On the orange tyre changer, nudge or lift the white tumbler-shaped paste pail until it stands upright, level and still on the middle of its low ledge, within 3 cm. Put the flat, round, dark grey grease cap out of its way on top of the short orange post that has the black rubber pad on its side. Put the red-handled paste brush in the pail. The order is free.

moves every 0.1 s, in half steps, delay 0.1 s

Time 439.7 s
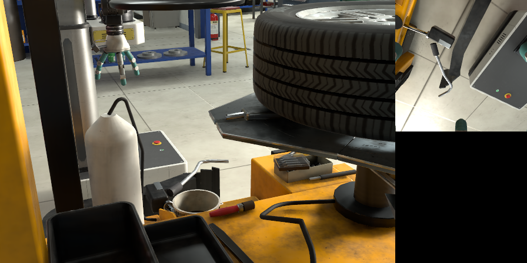C521 R423594634499600501466499594142t500418647i571541647m429541647e419533658

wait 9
R502500498498496500500
R512500488492478500500t500504500i497498500m503498500
R524498475484458499500t500507500i494496500m506496500
R532496464478440500500t500510500i491495500m509495500
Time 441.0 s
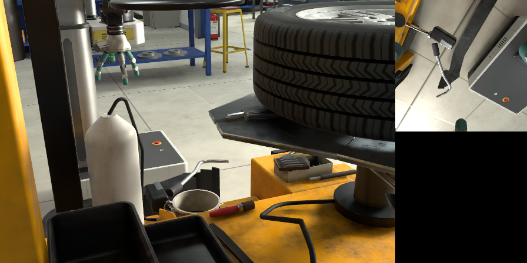C521 R426594631500600495453504588140t500422647i568539647m432539647e421533659

R537494458472430501500t500510500i491495500m509495500
R541490458470426504500t500509500i491495500m509495500
R541488460469426506500t500507500i491495500m509495500
R541484460467428510500t500505500i491495500m509495500
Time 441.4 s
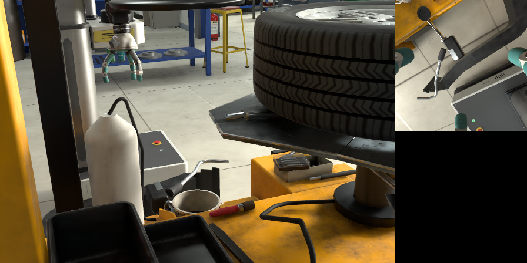C521 R434593622505597477417516553115t500434647i557533647m443533647e425533661

R541482460466428513500t500505500i491495500m509495500
R544478461466430514500t500506500i491495500m509495500
R546476463465430519500t500507500i491494500m509495500
R545474467463432521500t500508500i490494500m510494500
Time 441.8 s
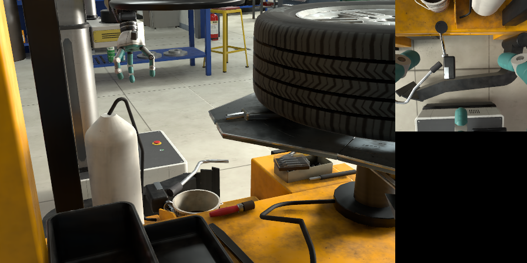C521 R442589614511591459401513503095t500441647i546527647m454527647e429533663

R545470467462434523500t500508500i490494498m510494498
R545468471462436525500t500508500i490494494m510494494
R545464471460436528500t500508500i490494490m510494490
R546462475459438530500t500508500i490495488m509495488
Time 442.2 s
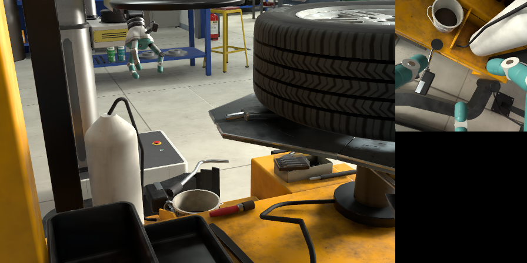C521 R452582607518580443409491458069t500450647i534519642m466519642e432533666

R547460477457440532500t500509496i491495491m509495491
R547458479456444535500t500510492i491495495m509495495
R545458481456448535500t500511488i497498498m503498498
R540460484459454532500t500511489i497498499m503498499
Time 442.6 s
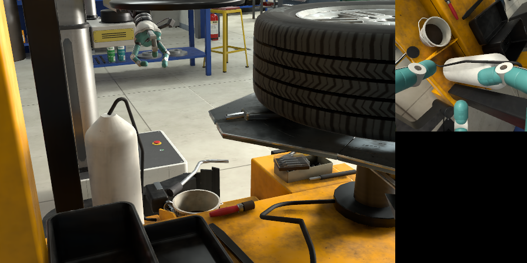C521 R461574602526567430438456435045t500463640i524514633m476514633e436533668

R532466488466464527500t500510493i498499500m502499500
R519478492479478516500t500508497i498499500m502499500
Rt500501502i497498499m503498499
Rt500502500i489494494m511494494
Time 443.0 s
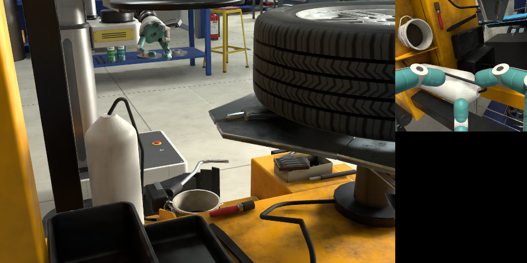C521 R466569601530559425456439434036t500473633i522512633m478513633e437533669

R500500500t500496499i499500500m501500500
Rt500500498i502501501m498501501
R500502500t500502499i505503503m496502503
R500506500t500504500i503502501m497502501
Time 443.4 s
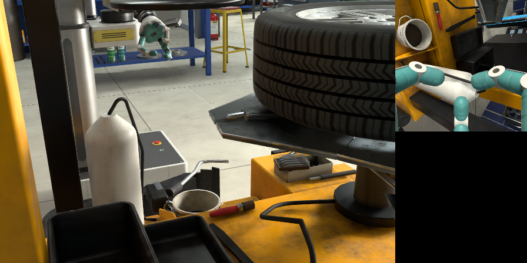C521 R466569601530559425456439434034t500472632i520512632m480512632e437533669

R500512500e500514500
R500520500e500522502
R500528500t500501500e500528500
R500536500e500536500
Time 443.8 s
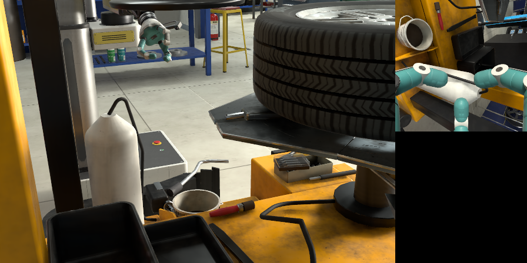C521 R466572600530559425456439434034t500475633i521513632m479513632e437535669

R500542500e500542500
R500548500e502544500
R500554500e502548498
R500560500e503548495
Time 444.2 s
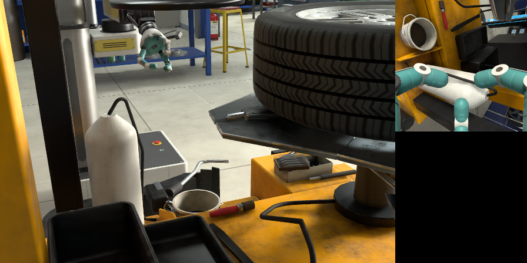C521 R466582601530559425456439434034t500475633i521513632m478513632e437546669

R500560500e503548495
R500556500e502548498
R500554500e502548500
R500556500e502548500
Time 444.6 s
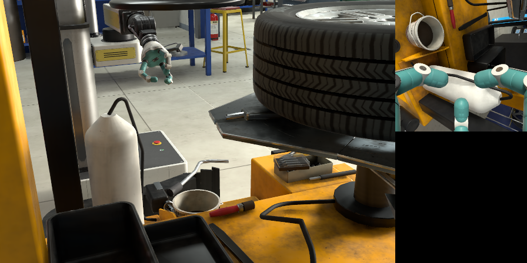C521 R466593601530560426456440433034t500475633i521513632m478513632e438556669

R500556500e502548500
R500554500e500548500
R500554502e500548500
R500554500e500548500
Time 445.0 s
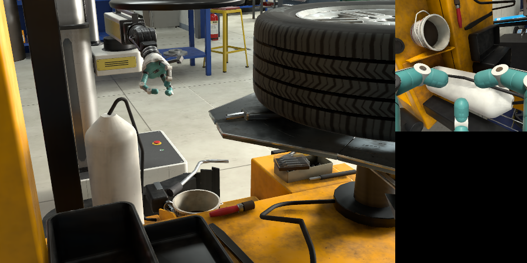C521 R466603601530560426456440433034t500475633i521513632m478513632e438566669

R500554500e502548500
R500554500e502548498
R500556500e502548500
R500556500e502548498
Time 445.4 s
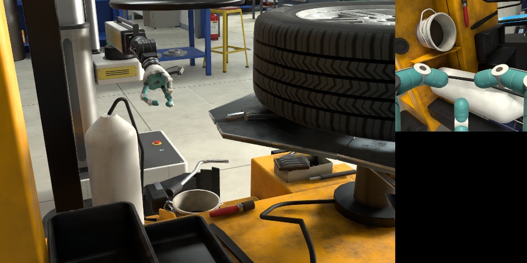C521 R466613601530560426456440433034t500475633i521513632m478513632e438576669

R500554500e500548500
R500554500e500548500
R500554500e500548500
R500556500e502548500
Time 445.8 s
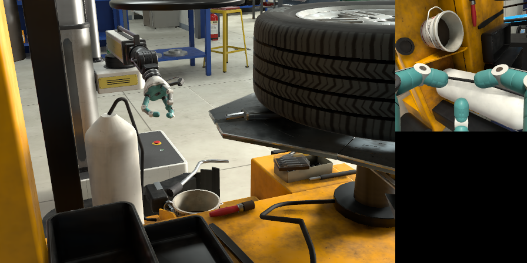C521 R466623601530560426456440433034t500475633i521513632m478513632e438586669

R500556500e502548500
R500556500e502548500
R500554500e500548500
R500554500e500548500
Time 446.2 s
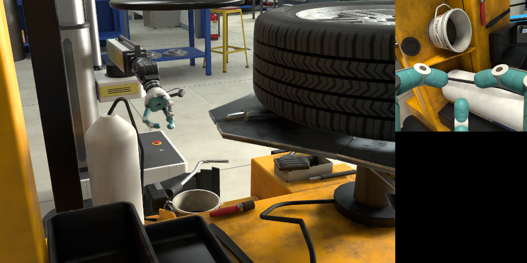C521 R466633601530560426456440433034t500475633i521513632m478513632e438596669

R500554500e500548500
R500552500e500548500
R500554500e500548500
R500556500e502548500
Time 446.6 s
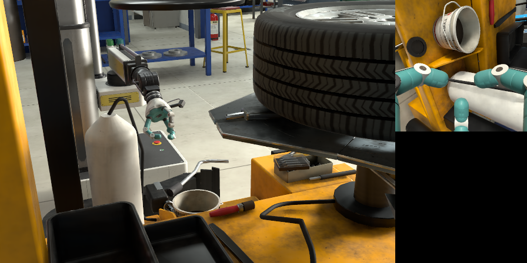C521 R466643601530560426456440433034t500475633i521513632m478513632e438606669

R500556500e502548500
R500554500e500548500
R500554500e500548500
R500554500e500548500
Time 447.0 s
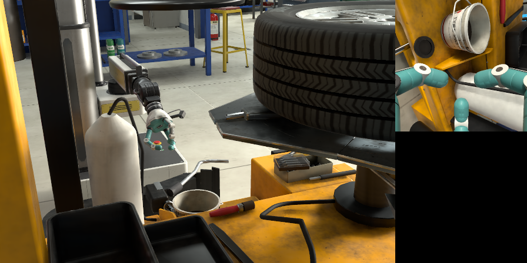C521 R466653601530560426456440433034t500475633i521513632m478513632e438616669

R500554500e500548500
R500554500e500548500
R500550500e500548502
R500544500e499548504
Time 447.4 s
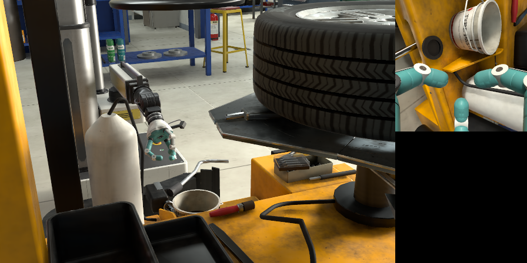C521 R466663600530560426456440433034t500475633i521513632m478513632e438626669

R500536500e499542504
R500528500e498530502
R500518500e500518500
R500512500e500510500
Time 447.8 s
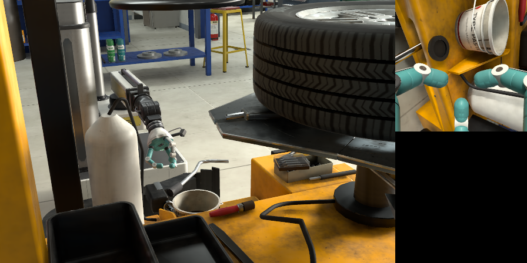C521 R466669600531559425456439434034t500475633i521513632m478513632e437632669

hold
hold
hold
R515522481512496510500
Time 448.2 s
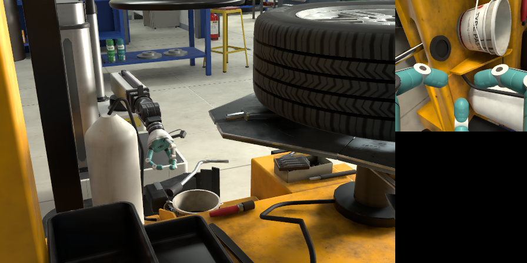C521 R466669600530559425456439434034t500475633i521513632m478513632e437633669

R531546462524492518500
R547564444535488526500
R548566442540488529500
R547564444542488531500
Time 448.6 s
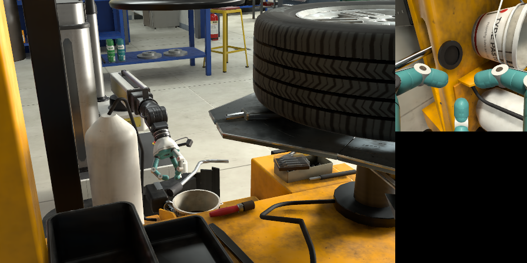C521 R473680592524577441470448420034t500475633i521513632m478513632e448633651

R540558452543490533500
R531552462545492536500
R527542469546494538500
R522530476543496537500
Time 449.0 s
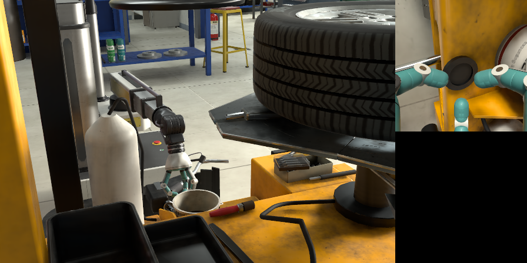C521 R480691584506595468484470406034t500475633i521513632m478513632e464633626

R517518481539498535500
R512508486532498531500
R510502490525498524500
hold
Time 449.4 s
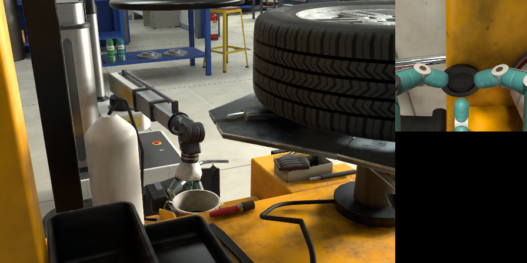C521 R482694582486599491490489401034t500475633i521513632m478513632e478633609

R502500498505500505500
R498500500
hold
hold
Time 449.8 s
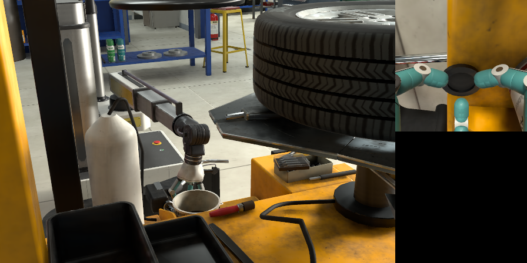C521 R482693582484598493491491401034t500475633i521513632m478513632e480633608

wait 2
R500502500
R500504500
R500506500
R500506500
R500506500
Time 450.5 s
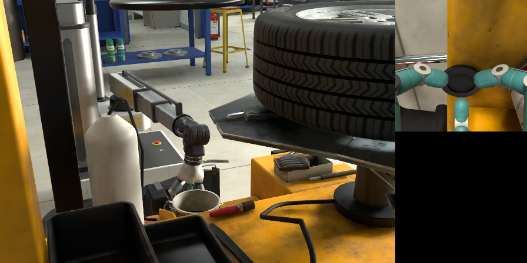C521 R482694582484598493491491401034t500475633i521513632m478513632e480634608

R500506500
R500508500
R500508500
R500510500
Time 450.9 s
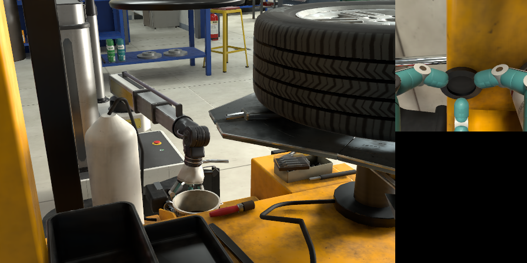C521 R482696582484598493491491401034t500475633i521513632m478513632e480635608

R500510500
R500510500
R500510500
R500510500
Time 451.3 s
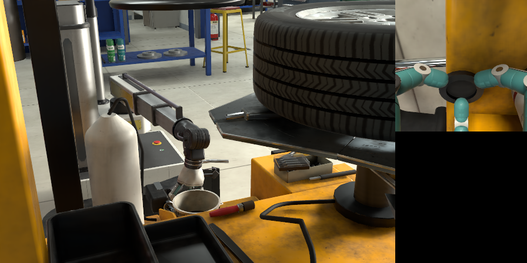C521 R482698582484598493491491401034t500475633i521513632m478513632e480637608

R500512500
R500510500
R500512500
R500510500
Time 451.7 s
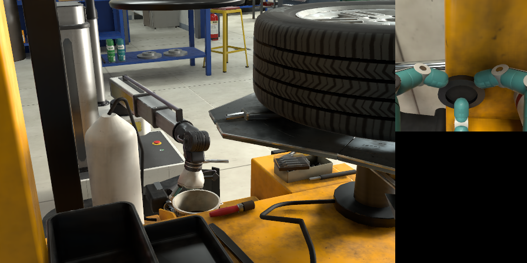C521 R482700582484598493491491401034t500475633i521513632m478513632e480640608

R500510500
R500510500
R500510500
R500510500
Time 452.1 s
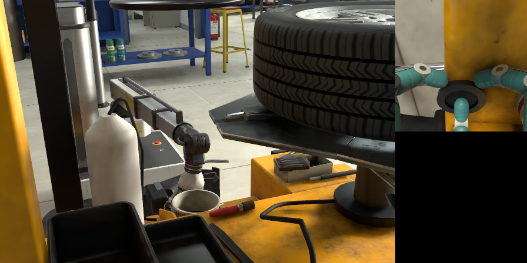C521 R482702582484598493491491401033t500476632i521513632m478513632e480642608

R500498498e500496500
Rt500498503i502499503
hold
Rt500499502
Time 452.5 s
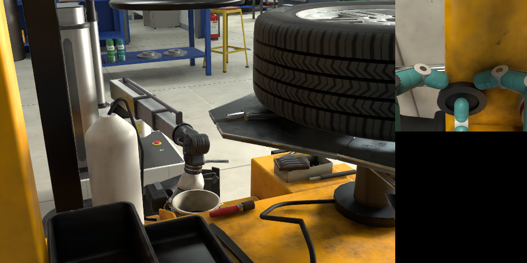C521 R482702582484598493491492401034t500475632i521513632m479513632e479641607

Rt500499502i501500501
Rt500503501i497498501m502498501
R500500500t500505500i496497500m504497500
hold
Rt500503500i496497500m505497500
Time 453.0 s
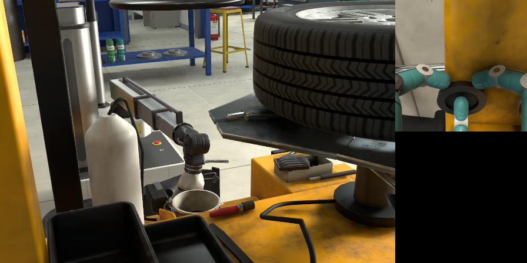C521 R482702582484598493491492401027t500479632i518511632m481511633e479641608

Rt500503500i496498500m504498500
Ri496498500m504498500
Rt500503500i496498500m505497500
Rt500503500i496498500
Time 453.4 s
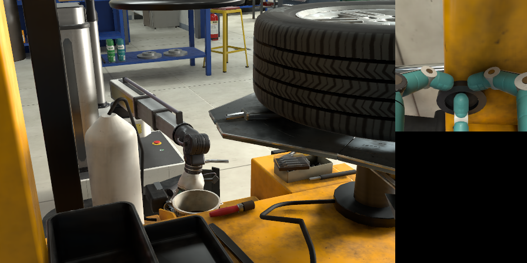C521 R482702582484598493491491401017t500482632i514508632m486508633e480641608

Rt500504500i496498500m504497500
Rt500504500i496498500m505497500
Rt500504500i501500500m500500499
Rt500501498i496498497m504498497
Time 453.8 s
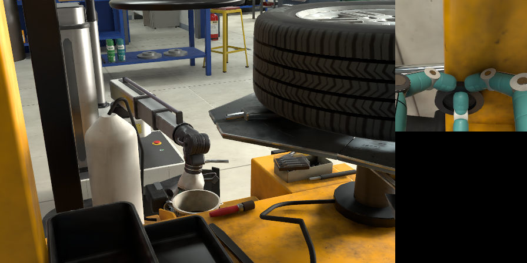C521 R482702582484598493491491401011t500485633i512507633m488506633e480641608

Rt500504496i493496494m508496494
Rt500505495i489494492m511493492
Rt500505497i490496493m511494493
hold
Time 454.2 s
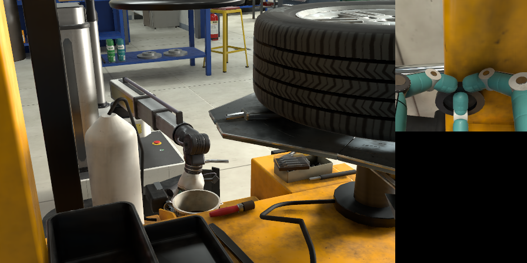C521 R482702582484598493491491401009t500487631i510504632m488506633e480641608

Ri491498495m512495492
Ri491499495
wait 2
R500492500e500492500
R500480500e500480500
R500462500e500464500
R500450500e502454500
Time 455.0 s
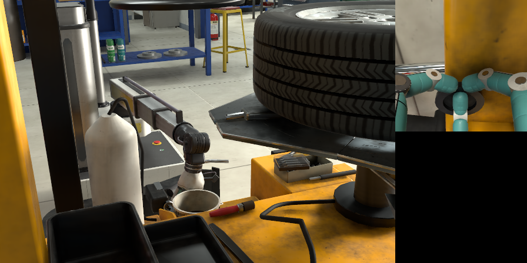C521 R482700582484598493491491401009t500487631i510504632m488506633e480638608

R500438500i490500494e504450501
R500436500e504452501
R500440500e502452502
R500440500t500502499i492501496m511495492e500452500
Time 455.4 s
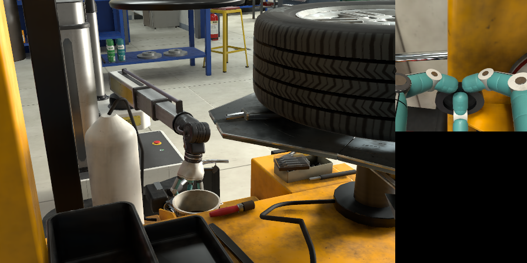C521 R482689582483598492491491401009t500487631i510504632m487506633e480628608

R500440500t500501500i493502497m510496493e500452500
R500440500e500452500
R500440500e500452500
R500440500m511495492e500452500
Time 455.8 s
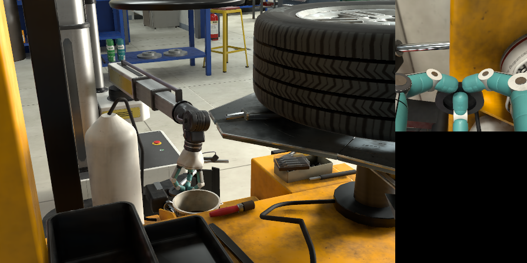C521 R482679582483598492491491401009t500487631i510505632m487506633e480618608

R500444500e500452500
R500452500e498452498
R500468500t500500499e498468498
hold
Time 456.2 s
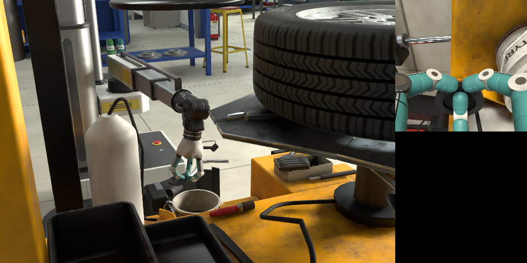C521 R482670582484598493491491401009t500487632i510505632m487506633e480609608

Rm511495491
Rm512495491
Ri494502497
Rt500501500m512496491
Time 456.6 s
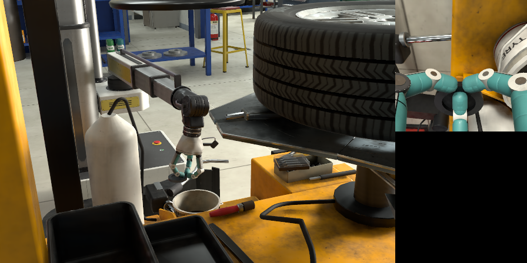C521 R482669582484598493491491401010t500486631i510505632m487506633e480609608

hold
R505498505491488494500
R512498510479470486500i493501497
R520492519470456481500t500502499
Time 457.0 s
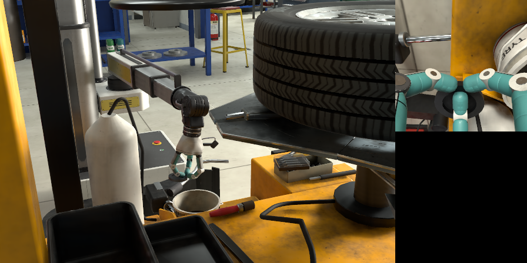C521 R483669582487598488495488401010t500486632i511505632m488506633e477608613

R524484520462448481500t500501499
R529472523458444481500t500502499
R531462525454444484500i491500496m513495491
R542456529455442488500i492500496m512495491
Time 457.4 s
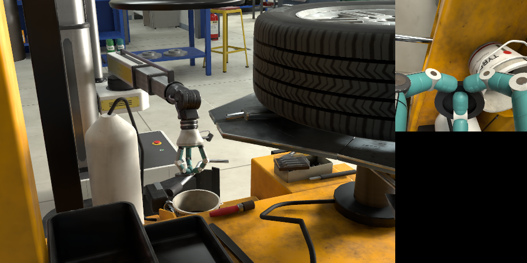C521 R488665585508592463527462412010t500486632i511505632m488506633e470609632

R553454535456440494500i491500496
R571458542460438503500i492501496m511496492
R585468551463438511500t500501499i493501497
R601480558472440515500
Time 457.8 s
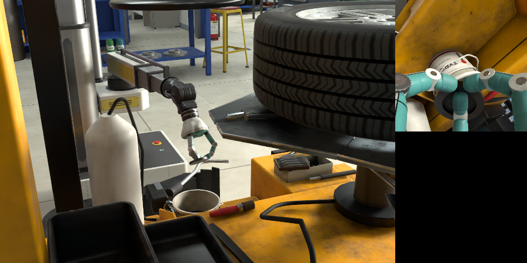C521 R501657592529579446557440444010t500486632i511505632m488506633e470608648

R605492562479442520500
R609504559486446523500
R609510559489448527500
R609518559493450528500
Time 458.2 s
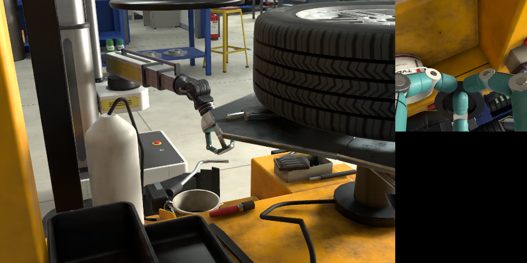C521 R522656604539577449581445479010t500486632i511505632m488506633e485608655

R607524559498450531500
R597534551509456535500i492500496m512496491
R585542539518462539500
R557542522526476540500t500502498i491500495m513496490
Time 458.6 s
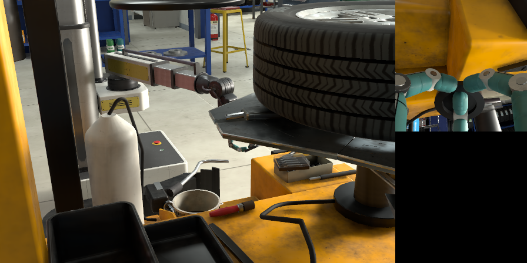C521 R543661615535586463593465508010t500486632i511505632m488506633e506608654

R532538508527488538500t500503498
R512526500526496532500i490499494
R506518497521500525500i492498495m512496492
R502508498513500514500t500501499i496500498m505498497
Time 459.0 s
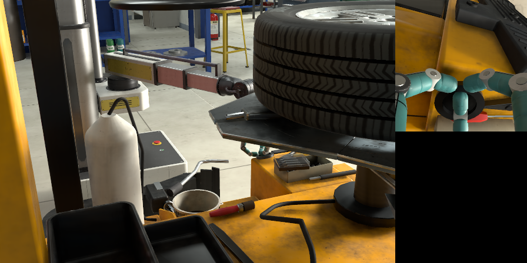C521 R548668617515597481598487512010t500486632i511505632m488506633e521608644

Rt500499500i500501500m499500500
Ri501500500
Rt500499500i501501500m499501500
Rt500498500i502501500m499501500
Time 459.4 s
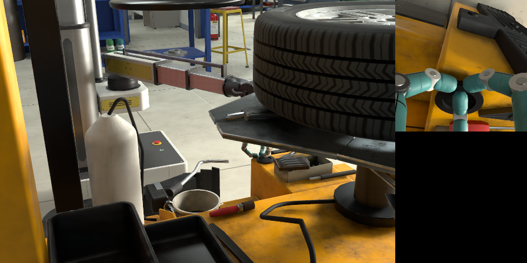C521 R548669617511598485599490511011t500485632i511506632m487506633e522608643

Rt500495500i505503500m496503500
Rt500492501i508505500m494504500
Rt500491501i509506500m492506500
Rt500494501
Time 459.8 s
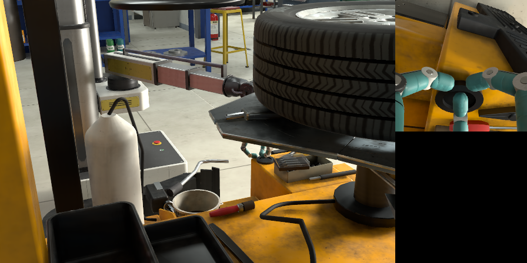C521 R548669617511598485599490511023t500479632i516509632m483509633e522608643

hold
hold
hold
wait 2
R496490503487500484500
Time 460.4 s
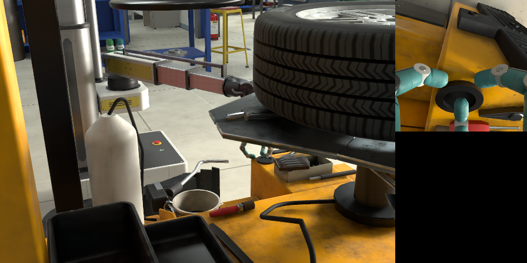C521 R548669617511598485599490511034t500475633i522512632m478513633e522608643

R491476506475500466500
R479458510465506454500
R471444506464516448500
R455444498478534447500
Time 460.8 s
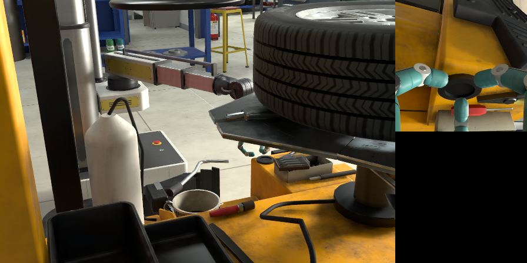C521 R547663618532589468595470512034t500475633i522512632m478513633e505608656

R443454486495552450500
R437466477509560451500
R434470476515562452500
R432474474519560452500
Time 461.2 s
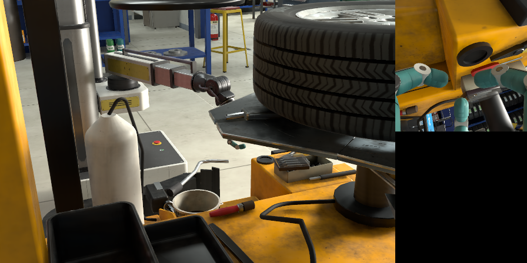C521 R536654615546574451578440482034t500475633i522512632m478513633e488608663

R436476475519558452500
R441476477518552456500
R449480479515546461500
R467488488510528476500
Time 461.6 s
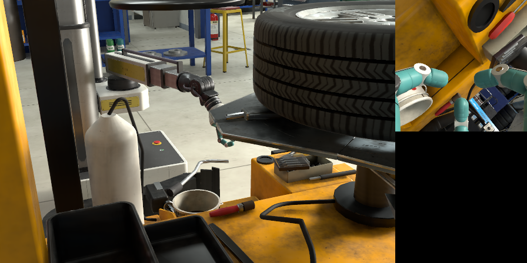C521 R523649610548566442543425449034t500475633i522512632m478513633e477608664

hold
R500498498500502498500
hold
R500500500
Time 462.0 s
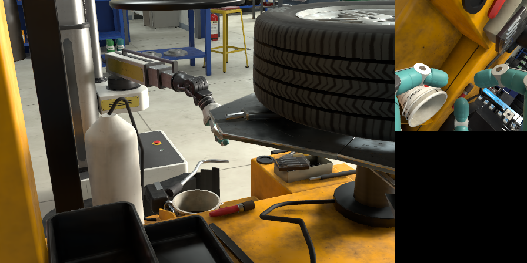C521 R521648608547564440532424444034t500475633i522512632m478513633e475608664

Rt500498502i502501502m498501502
Rt500486510i512507511m488507510
Rt500466516i530518517m470517516
Rt500451512i541524513m459523513
Ri537521504m463521505
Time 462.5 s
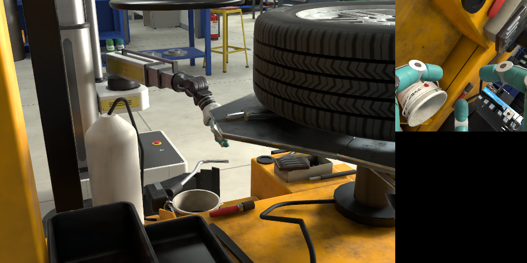C521 R521648608547564440532424444076t500453646i540523647m460523646e475608664

Rt500474498i524514498m476514498
Ri511506497
hold
hold
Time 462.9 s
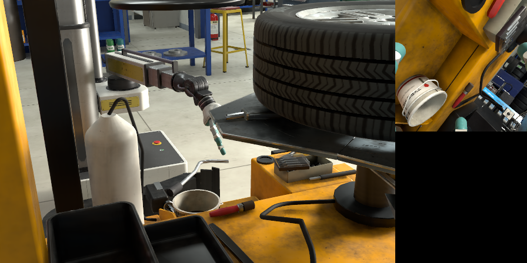C521 R521648608547564440532424444142t500419647i570541647m430541647e475608664

R478496494504516491500t500506500i498499500m503498500
R457494486510532480500t500510500i494497500m506497500
R435490480515546471500t500512500i492495500m508495500
R428490477514552465500t500510500i491495500m509495500
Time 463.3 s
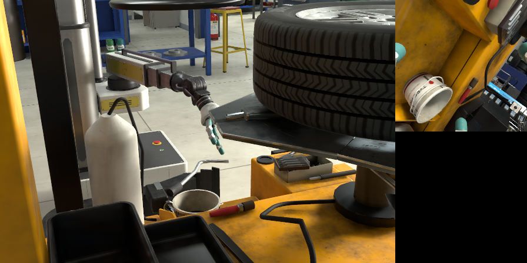C521 R515647606544563436517424437136t500426647i566539647m434538647e471608665

R425486478513556463500t500507500i491495500m509495500
R424486476513556461500t500505500i490494500m509495500
R424486476511554459500t500504500i490494500m509495500
R424486476510554457500t500505500i491495500m509495500
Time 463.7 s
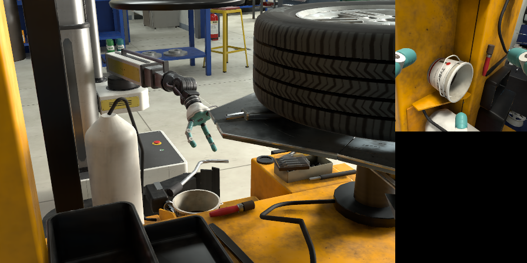C521 R500645601534559427473432432112t500435647i555532647m444532647e463608667

R427486477508552458500t500506500i497498500m503498500
R428486477506550458500t500507500i497498500m503498500
R437486479503544463500t500498500i496498500m503498500
R448488483502536469500t500502500i489494499m510494499
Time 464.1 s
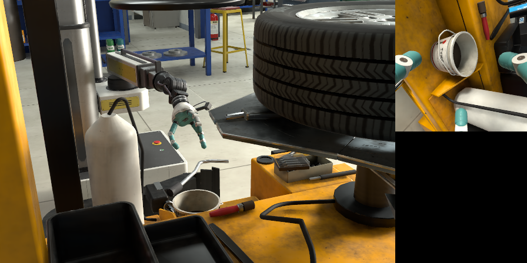C521 R485642597524554420433449446099t500442647i549528647m450529647e456608667

R470492491501522482500t500499500i499500500m501499500
Rt500504500i502501500
R500500500t500503499
hold
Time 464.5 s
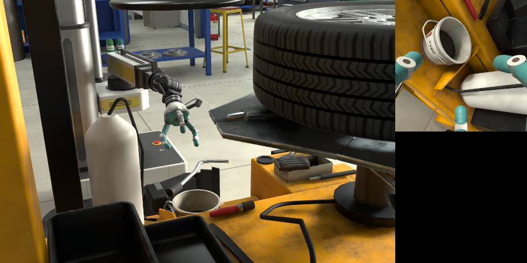C521 R479641595519552417421457455094t500442647i546527647m453527647e454608667

hold
R500502500
R500512500e500512500
R500526500e500528502
R500542500e500542500
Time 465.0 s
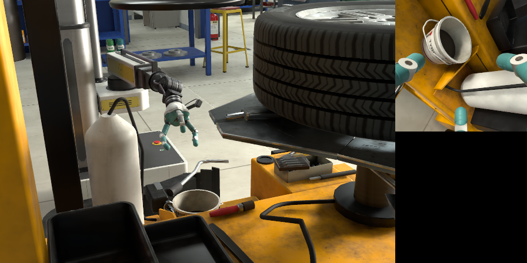C521 R479642595519552417422457455094t500445646i548528647m452527647e454611667

R500552500e502546498
R500562500e503550495
R500560500e503548495
R500558500e502548498
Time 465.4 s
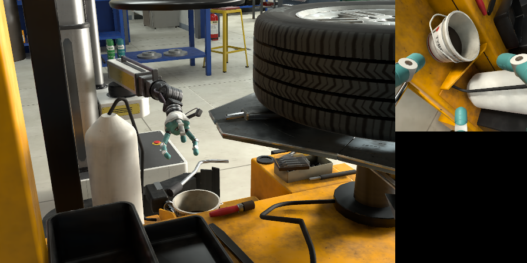C521 R479653595519554418422457454094t500445646i548528647m452527647e455621667

R500554500e500548500
R500554500e502548500
R500554500e502548500
R500554500e502548500
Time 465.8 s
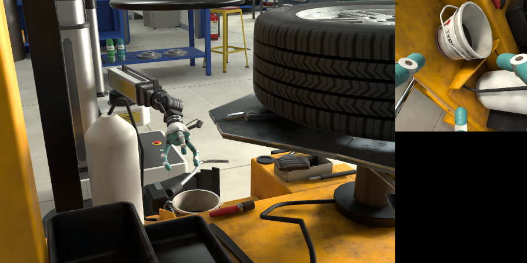C521 R479661595519554418422458454094t500445646i548528647m452527647e455628666

R500554500e502548500
R500552500e502548500
R500550500e500548502
R500542500e501548504
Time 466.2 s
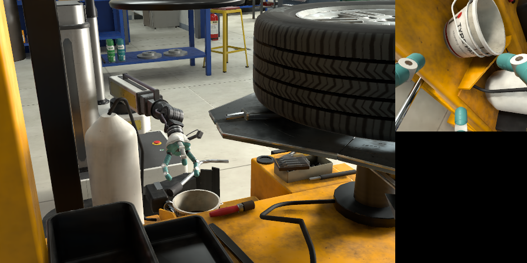C521 R479672595519554418422457455094t500445646i548528647m452527647e454641667

R500530500e501536504
Re500518502
R500502500
hold
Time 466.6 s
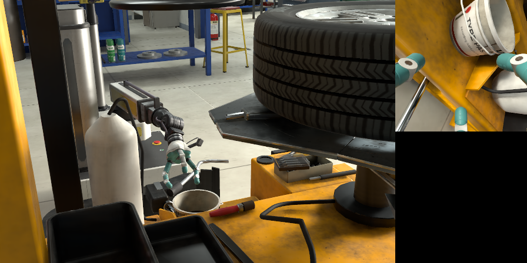C521 R479677595519552417422457455094t500445646i548528647m452527647e454645667

hold
hold
R505500483
R509498462498502498500
R512496445
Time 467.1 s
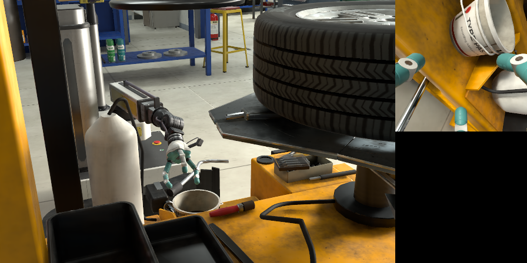C521 R479677594519552417422457455094t500445646i548528647m452527647e455645666

R513494439496502499500
R514494434
R514496432
R514498434
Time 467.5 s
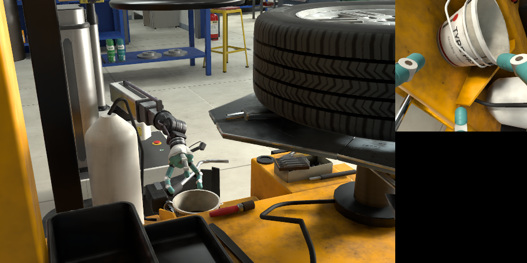C521 R482676580518551416421457457094t500445646i548528647m452527647e459645652

R513504439502500500500
R510520453511500502500
R507534470519500505500
R503538485523500504500
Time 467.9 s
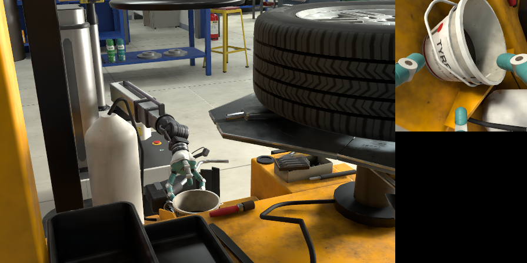C521 R484679569518555418421458455094t500445646i548528647m452527647e462645640

R502534491521500504500t500503501i499499500m501500500
R501522496t500506501i496497500m504498500
R501510496t500509500i493496500m507496500
R501502496t500511500i490495500m509495500
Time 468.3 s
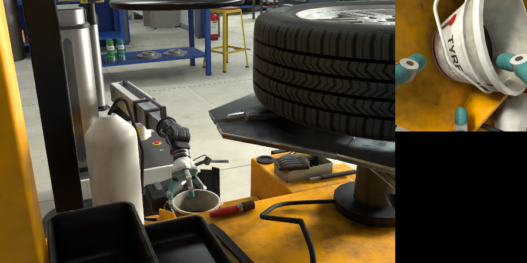C521 R485685568516564425422462450089t500448647i546526647m454527647e463645636

R501500496500500500500t500511500i490494500m510494500
R501498496t500511500i490494500m510494500
R501498494t500511500i490494500m510494500
R501498494t500511500i489494500m511494500
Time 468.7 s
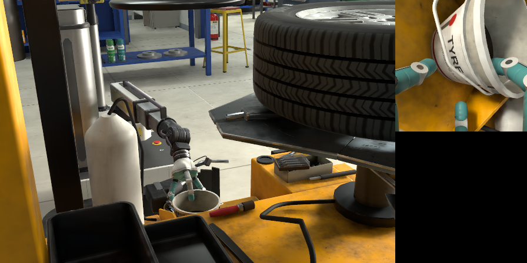C521 R485685567516564425422462450063t500462647i535520647m465520647e463645635

R501500494t500511500i489494500m511494500
R501500496t500506500i495497500m505497500
R501500494t500504500i496497500m505497500
R501500496t500502499i497498499m503498499
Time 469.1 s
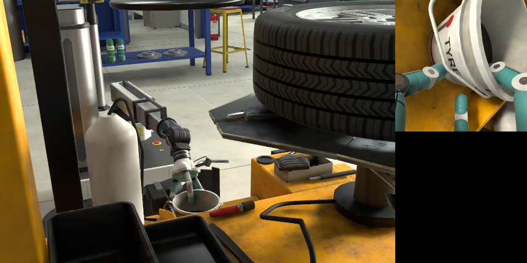C521 R485685566516564425422462450040t500473647i525514647m475515647e463645634

R501500496t500507498i492495497m509495497
R501500496t500501500i498499500m502499500
Rt500500501
Rt500502501i503502501m501499501
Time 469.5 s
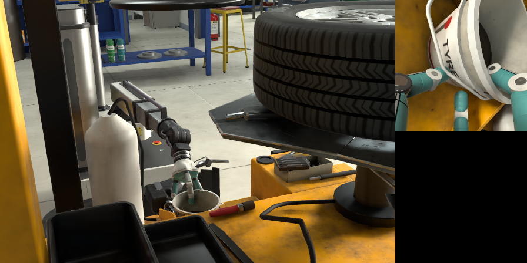C521 R485685565516564425422462450031t500476646i520512646m480512646e464645633

Rt500504500m504498500
Rt500506500i501501500
Rt500506500m504498500
Rt500506500m504498500
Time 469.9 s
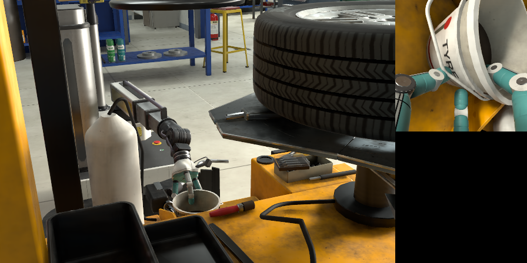C521 R485685565516564425422462450028t500480647i523513646m483510646e464645633

Rt500506499m504498500
Rt500507499m504497500
Rt500507499m504497500
Rm504497500
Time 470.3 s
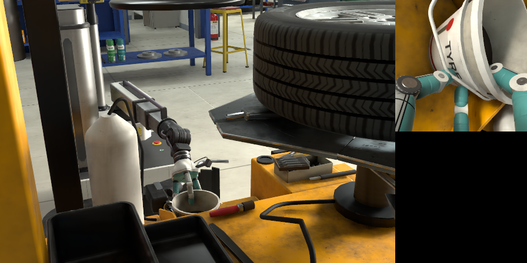C521 R485685565516564425422462450022t500485647i523514647m487507647e464645633

Rt500502499m504498500
Ri500499500m505498500
Rm505498500
Rm505497499
Rm505498499
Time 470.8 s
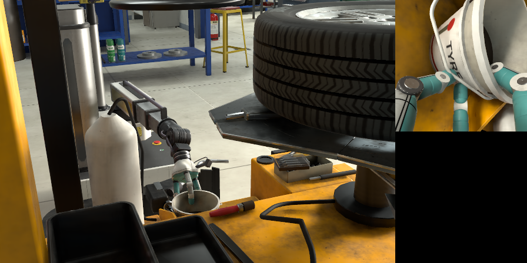C521 R485685565516564425422462450019t500486647i524513647m491505648e464645633

Rt500506498i494497498m507497496
Rt500509496i488494496m511495493
Rt500512494i485492494m514494491
hold
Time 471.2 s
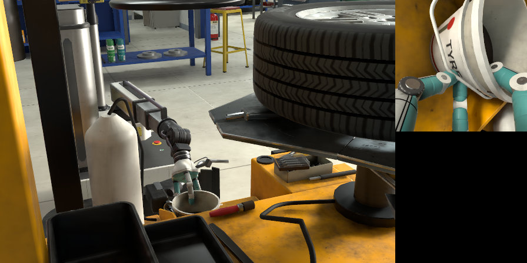C521 R485685565516565425422462450012t500488646i522512646m495501645e464645633

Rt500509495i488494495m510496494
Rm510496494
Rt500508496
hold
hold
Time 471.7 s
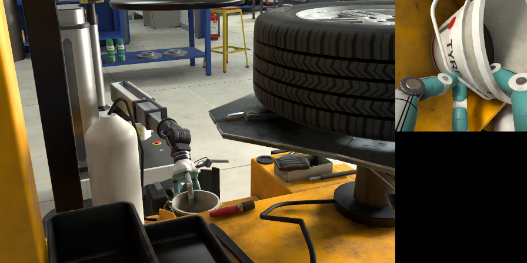C521 R485685565516565426422462450010t500489646i521511645m495501644e464645633

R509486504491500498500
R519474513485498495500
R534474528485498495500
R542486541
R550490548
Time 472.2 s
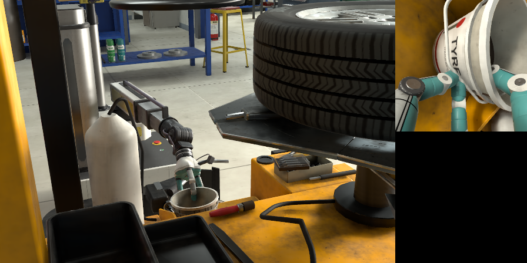C521 R490682568518560422422460452009t500489646i518511644m495499644e467645639

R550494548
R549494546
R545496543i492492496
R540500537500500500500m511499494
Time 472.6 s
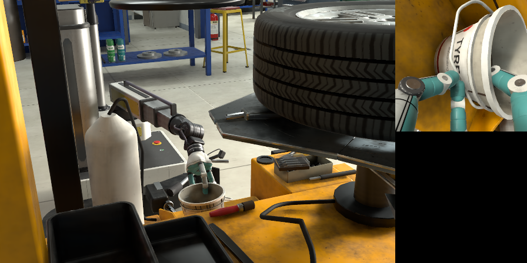C521 R500682577518559421422460452010t500489646i518513645m494498644e476645647

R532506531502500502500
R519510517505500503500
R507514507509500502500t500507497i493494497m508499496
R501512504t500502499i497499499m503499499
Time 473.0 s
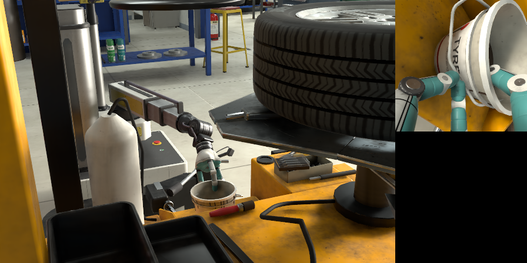C521 R505683582517562423422461451010t500489646i519512645m495499644e480645649

Rt500499500i499501500m499499500
R499500504t500498500i499501500m498499500
R499498504i500501500m498499500
R499498506t500499500m498499500
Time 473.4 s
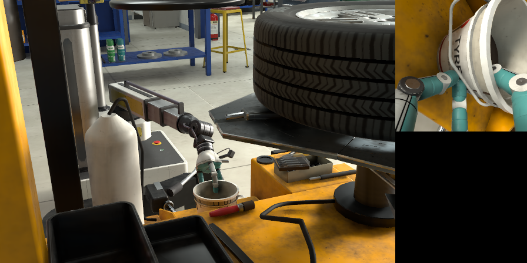C521 R505685583517564425422462450013t500487646i521513646m494500644e480646649

R499498506t500497500i501501499m497501500
R497496507t500491500i505503500m491506501
R497496507t500488500i511505500m485511501
R497498507t500486500i515507500m483513502
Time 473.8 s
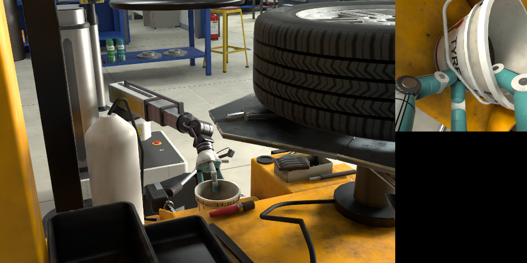C521 R505685584517564425422462450023t500482646i524516646m489502644e479645650

R499500506t500487501i514506501m484512502
R499498504t500488500i511505500m487510501
R499498504t500488501i509505501m488508501
R499498504498500500500t500489500i509505500m489507500
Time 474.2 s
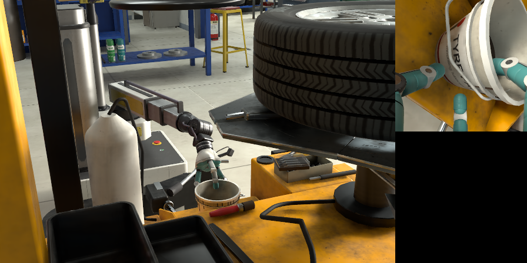C521 R505684585517564425422462450059t500466647i539523646m471516646e479645651

Rt500489500i510506500m489507500
R500500502t500489500i510506500m489507500
R500500502t500489500i510506500m490506500
Ri506504500
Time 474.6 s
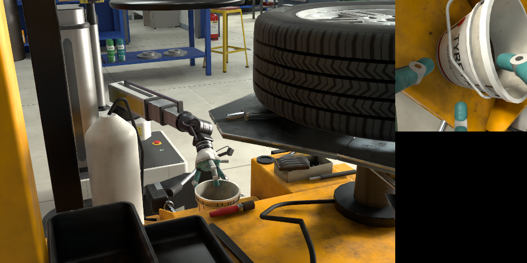C521 R505684586517563424422461450087t500452647i551529647m459524647e479645652

Ri502501500
Ri499500500m498501500
Ri498499500
Ri498499500
Ri497498500
Ri497498500
R498496500i497498500
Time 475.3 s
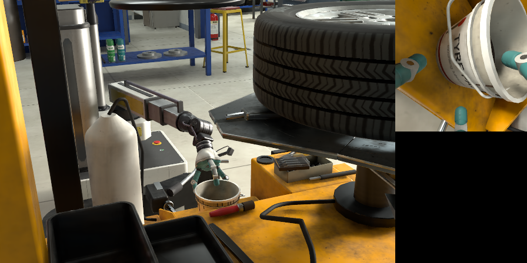C521 R505684586517563424422461450095t500446647i552530647m453527647e479645652

R498488500i497498500e498488500
R500474500e498474500
R502460500i497498500e500462500
R500446500e498454502
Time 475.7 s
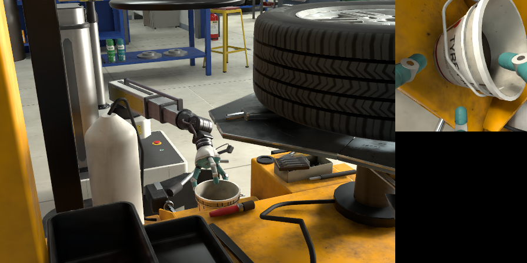C521 R505680586517563424422461450093t500446647i549528647m453527647e479641652

R500436500e497452507
R500440500e497452505
R500444500e498452502
R500444500e498452500
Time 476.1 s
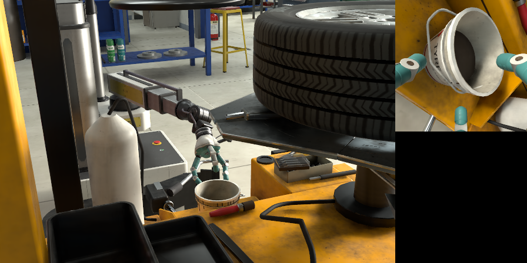C521 R505669586517562423422461451092t500446647i547527647m453527647e479631653

R500446500e498452500
R500446500e498452500
R500444500e498452500
R500444500e498452502
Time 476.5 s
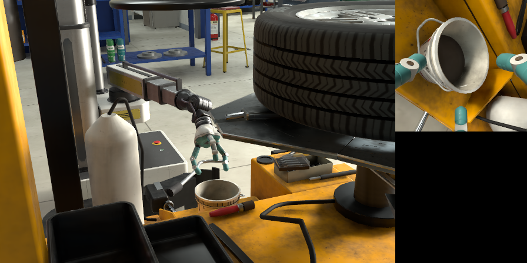C521 R505659586517562423422461451092t500446647i547527647m453527647e479621653

R500446500e498452500
R500450500e500452498
R500458500e501452496
R500472500e501466496
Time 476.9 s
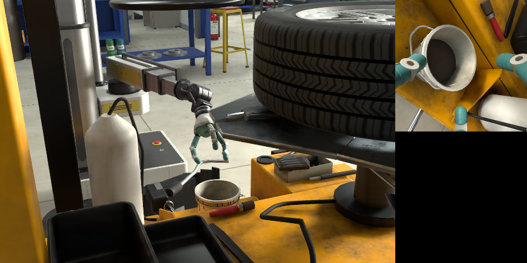C521 R505649586517563424422461451092t500446647i547527647m453527647e479611652

R500488500502500500500
hold
hold
hold
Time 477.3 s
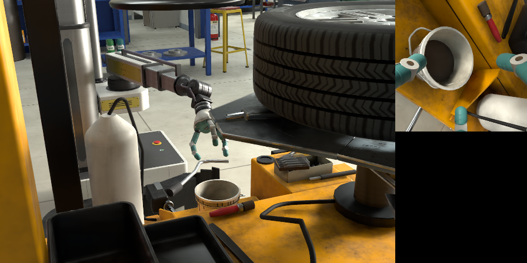C521 R505648586517563424422462450092t500446647i547527647m453527647e479609652

R502498469496488513500t500499500i499500500m501500500
R504496434493474528500t500503500i496498500m503498500
R504496404489462539500t500506500i493496500m506496500
R506496393486458543500t500510500i491495500m509495500
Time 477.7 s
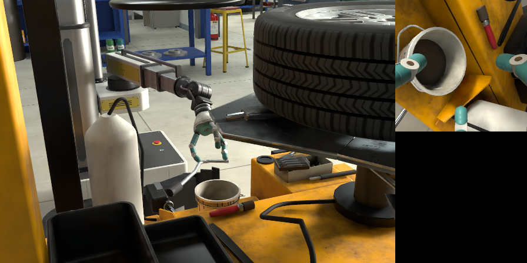C521 R505647575519563425437448442087t500448647i544526647m456525647e479609642

R505496385484456546500t500511500i490494500m510494500
R507496385483456548500t500512500i490494500m511494500
R507496385485454548500t500511500i490494500m511494500
R507498385485456548500t500511500i490494500m511494500
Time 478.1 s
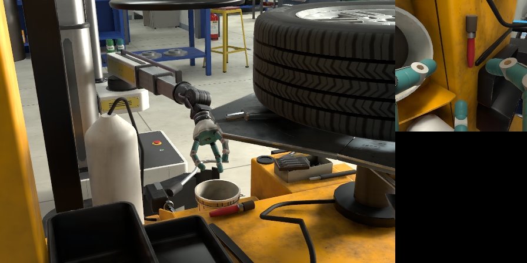C521 R507647552522562424477428435060t500462647i533519647m467519647e480609620

R507502387488458545500t500511500i490494500m510495500
R510510392494462542500t500504499i496498499m504498499
R513522408504470534500t500501500i499500500m501499500
R515530428513480524500t500502500i499499500m502499500
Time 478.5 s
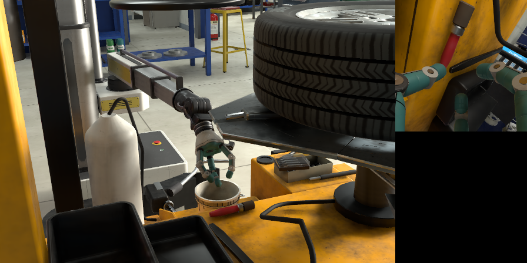C521 R509649531524565428515424437043t500470646i526515646m475515646e482609597

R515532450517490515500t500503499i497498499m503498499
R514528467518496509500t500507498i492495497m508495497
R507516482513500504500t500502500i498499500m501499500
R503506493t500501500i499499500m502499500
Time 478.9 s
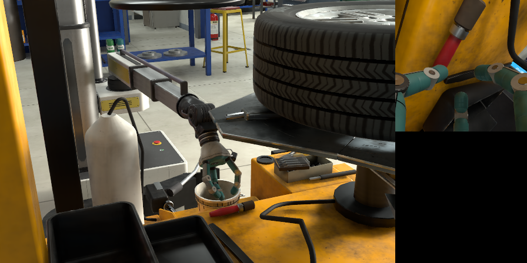C521 R511655523522574437524433430032t500475645i521512645m480511645e486609584

Rt500504499i495497499m505497499
Rt500499501i501501501m498501501
Rt500498501m497502501
R502504500502500502500
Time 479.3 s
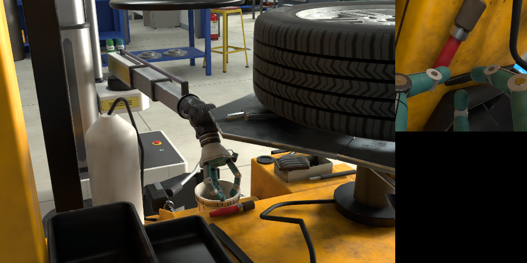C521 R511655523521575437524434429032t500475646i521512646m480512646e486609584

R506512499507500505500
R509520496513500506500
R509524496517500505500
R505524495517500505500
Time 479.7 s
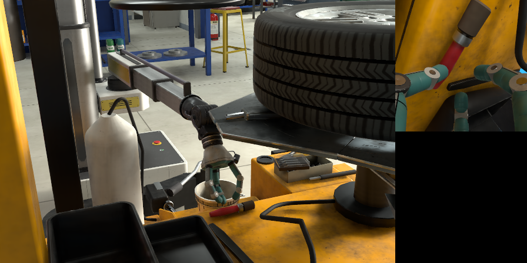C521 R513658523519580443526440424036t500474647i522513646m477513647e489609580

R503520495515500505500
R501518496515500505500
R502514498515500505500
R502512498513500506500
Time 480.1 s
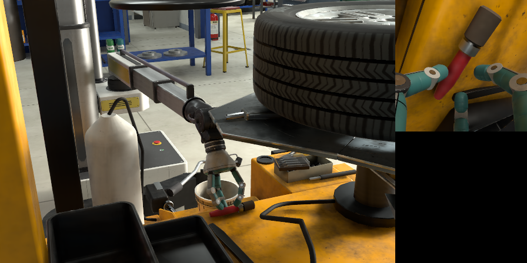C521 R513662523516586452528450418036t500473647i522513646m477513647e491609574

R502510498511500504500
R502512498509500502500
R499510496509500502500
R500508498509500502500
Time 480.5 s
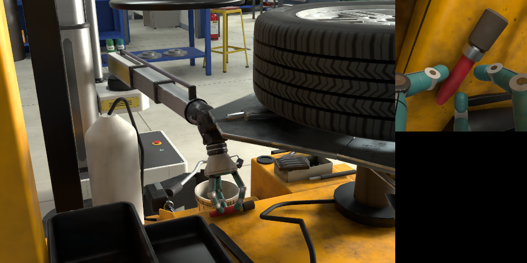C521 R513664523514590458529456415035t500476645i522513646m477513647e493609570

hold
Rt500498502i499499500m501499500
Rt500501502i496498500m504497500
Rm500499500
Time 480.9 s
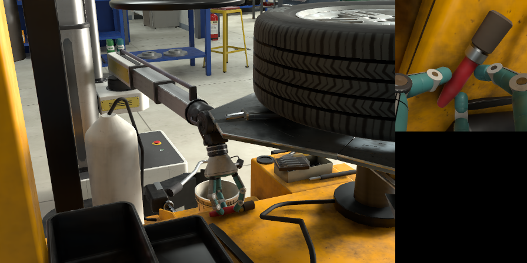C521 R513665523513591461529458414032t500479645i522513647m478513647e493609569

Rt500499502i500499500m499500500
Rt500499500i497497498m505497498
Rt500503498i492494496m511493495
R501500496t500506497i488492494m514491494
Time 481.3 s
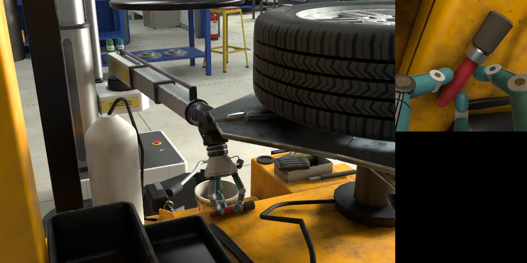C521 R513665522513591460529458414028t500480645i519512646m480513646e493609569

Ri491493495m510492495
Ri492494496m508493496
hold
Ri495495498
hold
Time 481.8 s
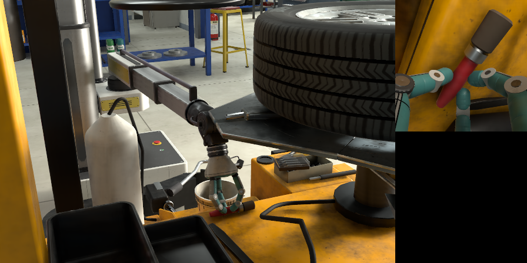C521 R513665522513591460529458414019t500480645i512510643m487511644e493609568

R500492500491500498500
R499476504476500492500
R496456511461498487500t500508498i496495498m504494498
R495438519451494487500
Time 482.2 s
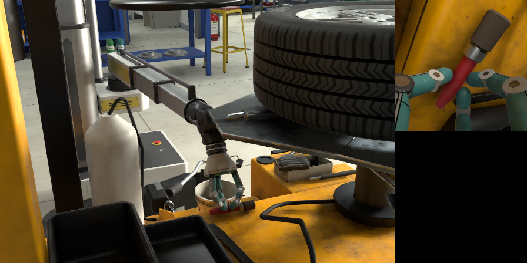C521 R513661523517584448527445421018t500479645i511510643m488510643e490609576

R494436532452484493500
R493446550457472508500t500510496
R489460561465462521500
R490472567469458528500
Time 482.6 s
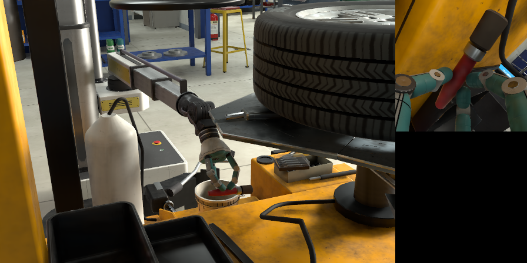C521 R512650531526566430541427446017t500480646i510510643m489510644e483609596

R490478565473458531500
R490484567474460533500
R490488565476460535500i498494498m503493497
R490494567478460537500
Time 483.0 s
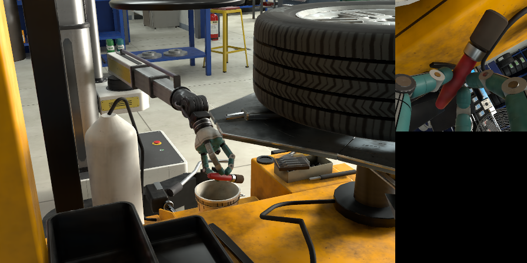C521 R510646544533560427569432475017t500480646i510510643m489510644e478609610

R490500565483460538500
R490508565485460541500
R490520557495462540500
R494534546507468535500
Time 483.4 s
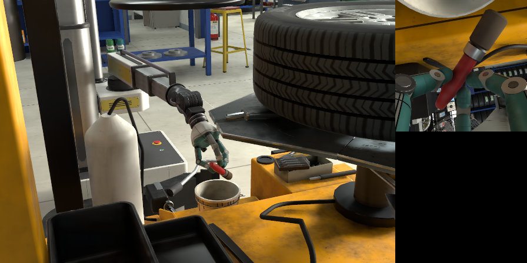C521 R508648557536563431588453503017t500480646i510509643m489510644e474609621

R497540529516478530500
R500540512521490523500
R500530502519496515500
R500518500
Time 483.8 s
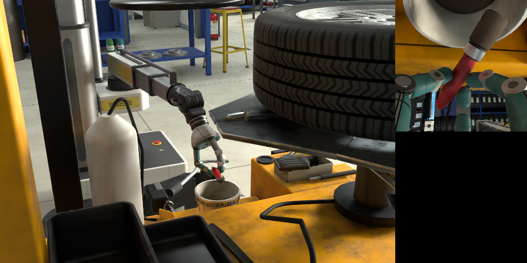C521 R508655561531576442594467507017t500480646i510509643m489510644e476609618

hold
Ri499494499
hold
hold
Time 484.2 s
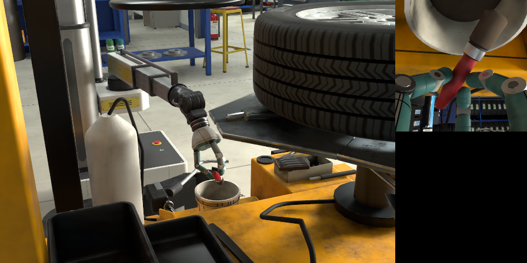C521 R508656561531577444594467507017t500480646i510509644m489510644e476609617

R500510500e500510502
R500526500e500526502
R500544500e502542500
R500556500e503548495
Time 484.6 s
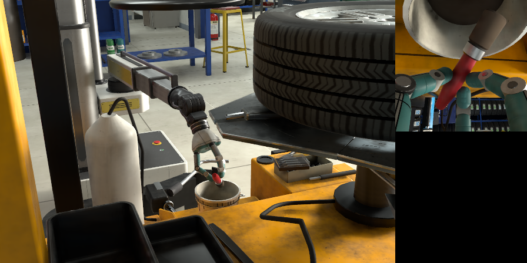C521 R508659561531577444594467507017t500480646i510509644m489510644e476611617

R500562500t500510495i499494498m502492498e505550493
R500558500e503548495
R500552500e500548500
R500540500e497548507
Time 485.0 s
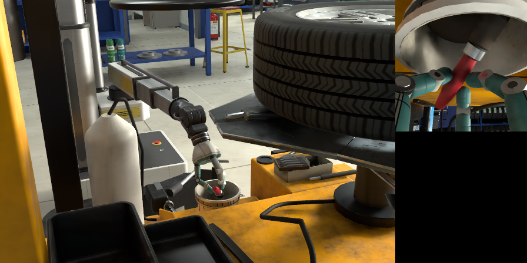C521 R508671561530578445595468507017t500480646i510509644m489510644e477623617

R500524500e497528505
hold
hold
Rt500508497i499496499m502495498
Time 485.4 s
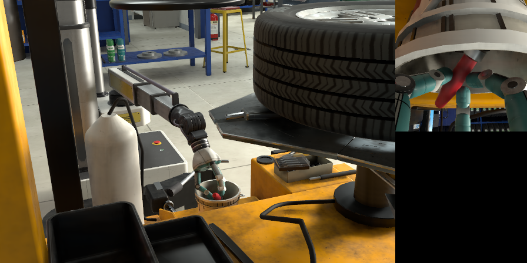C521 R508674561531577444594467507017t500480646i510509644m489510644e476627617

Rt500503499i500498500m501498500
Rt500499500i501500500m499500500
Rm499500500
Rt500499500i501501500
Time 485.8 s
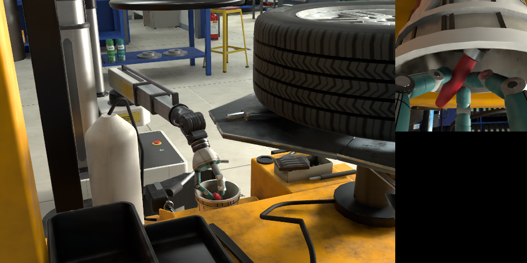C521 R508674561531577444594467507018t500479646i511509644m488510644e476627617

Rt500498500i504502501m496502501
Rt500494500i509504501m492503501
Rt500494500i511504502m490504502
Ri509503502m491503502
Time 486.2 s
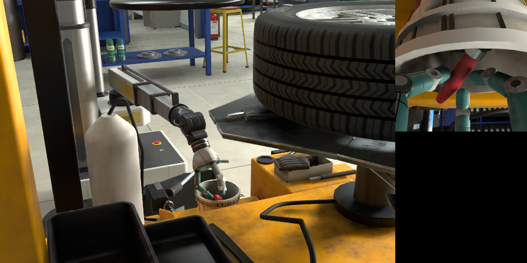C521 R508674561531577444594467507030t500474646i517512645m482512645e476627617

Ri506502502
R500496500498500498500
R498474502484502491500
R494446511468502482500t500498500i503501500m498501500
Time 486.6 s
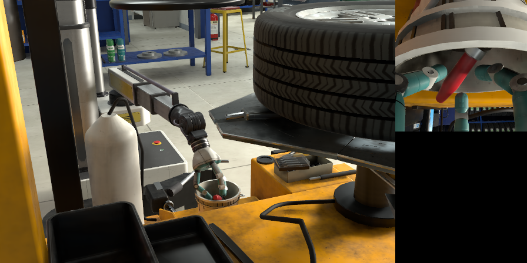C521 R508672561532574441594466508039t500472646i523514647m477514647e475627619

R479434539465506476500t500495501i506502500m495502500
R462440568471508475500t500492501i508504500m492504500
R450456593483510475500t500490500i510505500m490505500
R444472604494512477500t500491500i508505500m492505500
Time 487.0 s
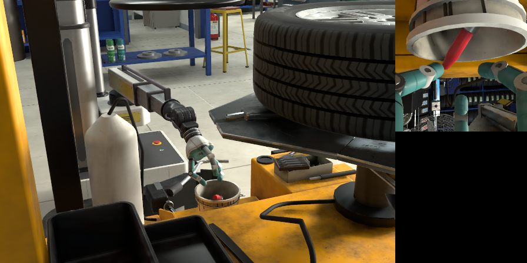C521 R502661572539555426587453511054t500465647i530517647m470517647e465627639

R445484606500512480500
R446490604503510483500
R452492590503508485500
R459494577504508487500m499500500
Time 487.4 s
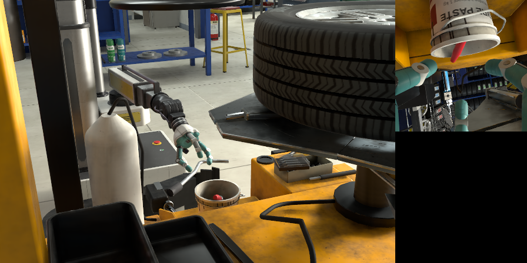C521 R491658593541550424581442505065t500459647i535521647m465521647e454627661

R474498548502506491500
hold
hold
hold
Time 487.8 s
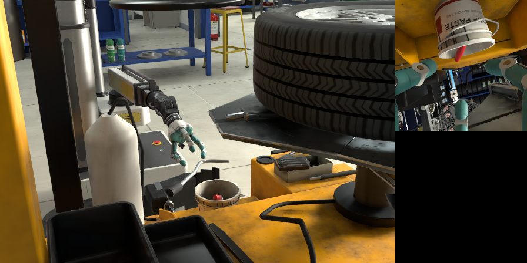C521 R488658599540550423579439502066t500459647i535521647m465520647e450627667

hold
hold
hold
hold
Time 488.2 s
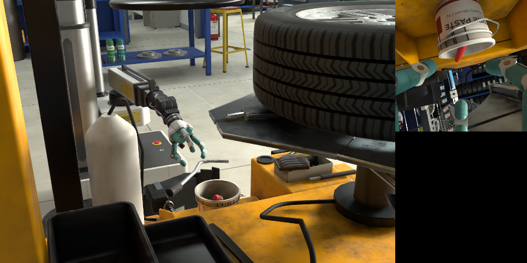C521 R488658598540550423579439502066t500459647i535521647m465520647e450627667

hold
hold
hold
hold
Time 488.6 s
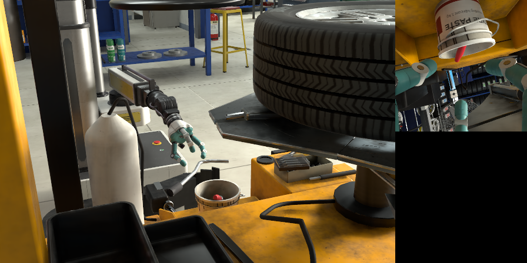C521 R488658598540550423579439502066t500459647i535521647m465520647e450627667

done
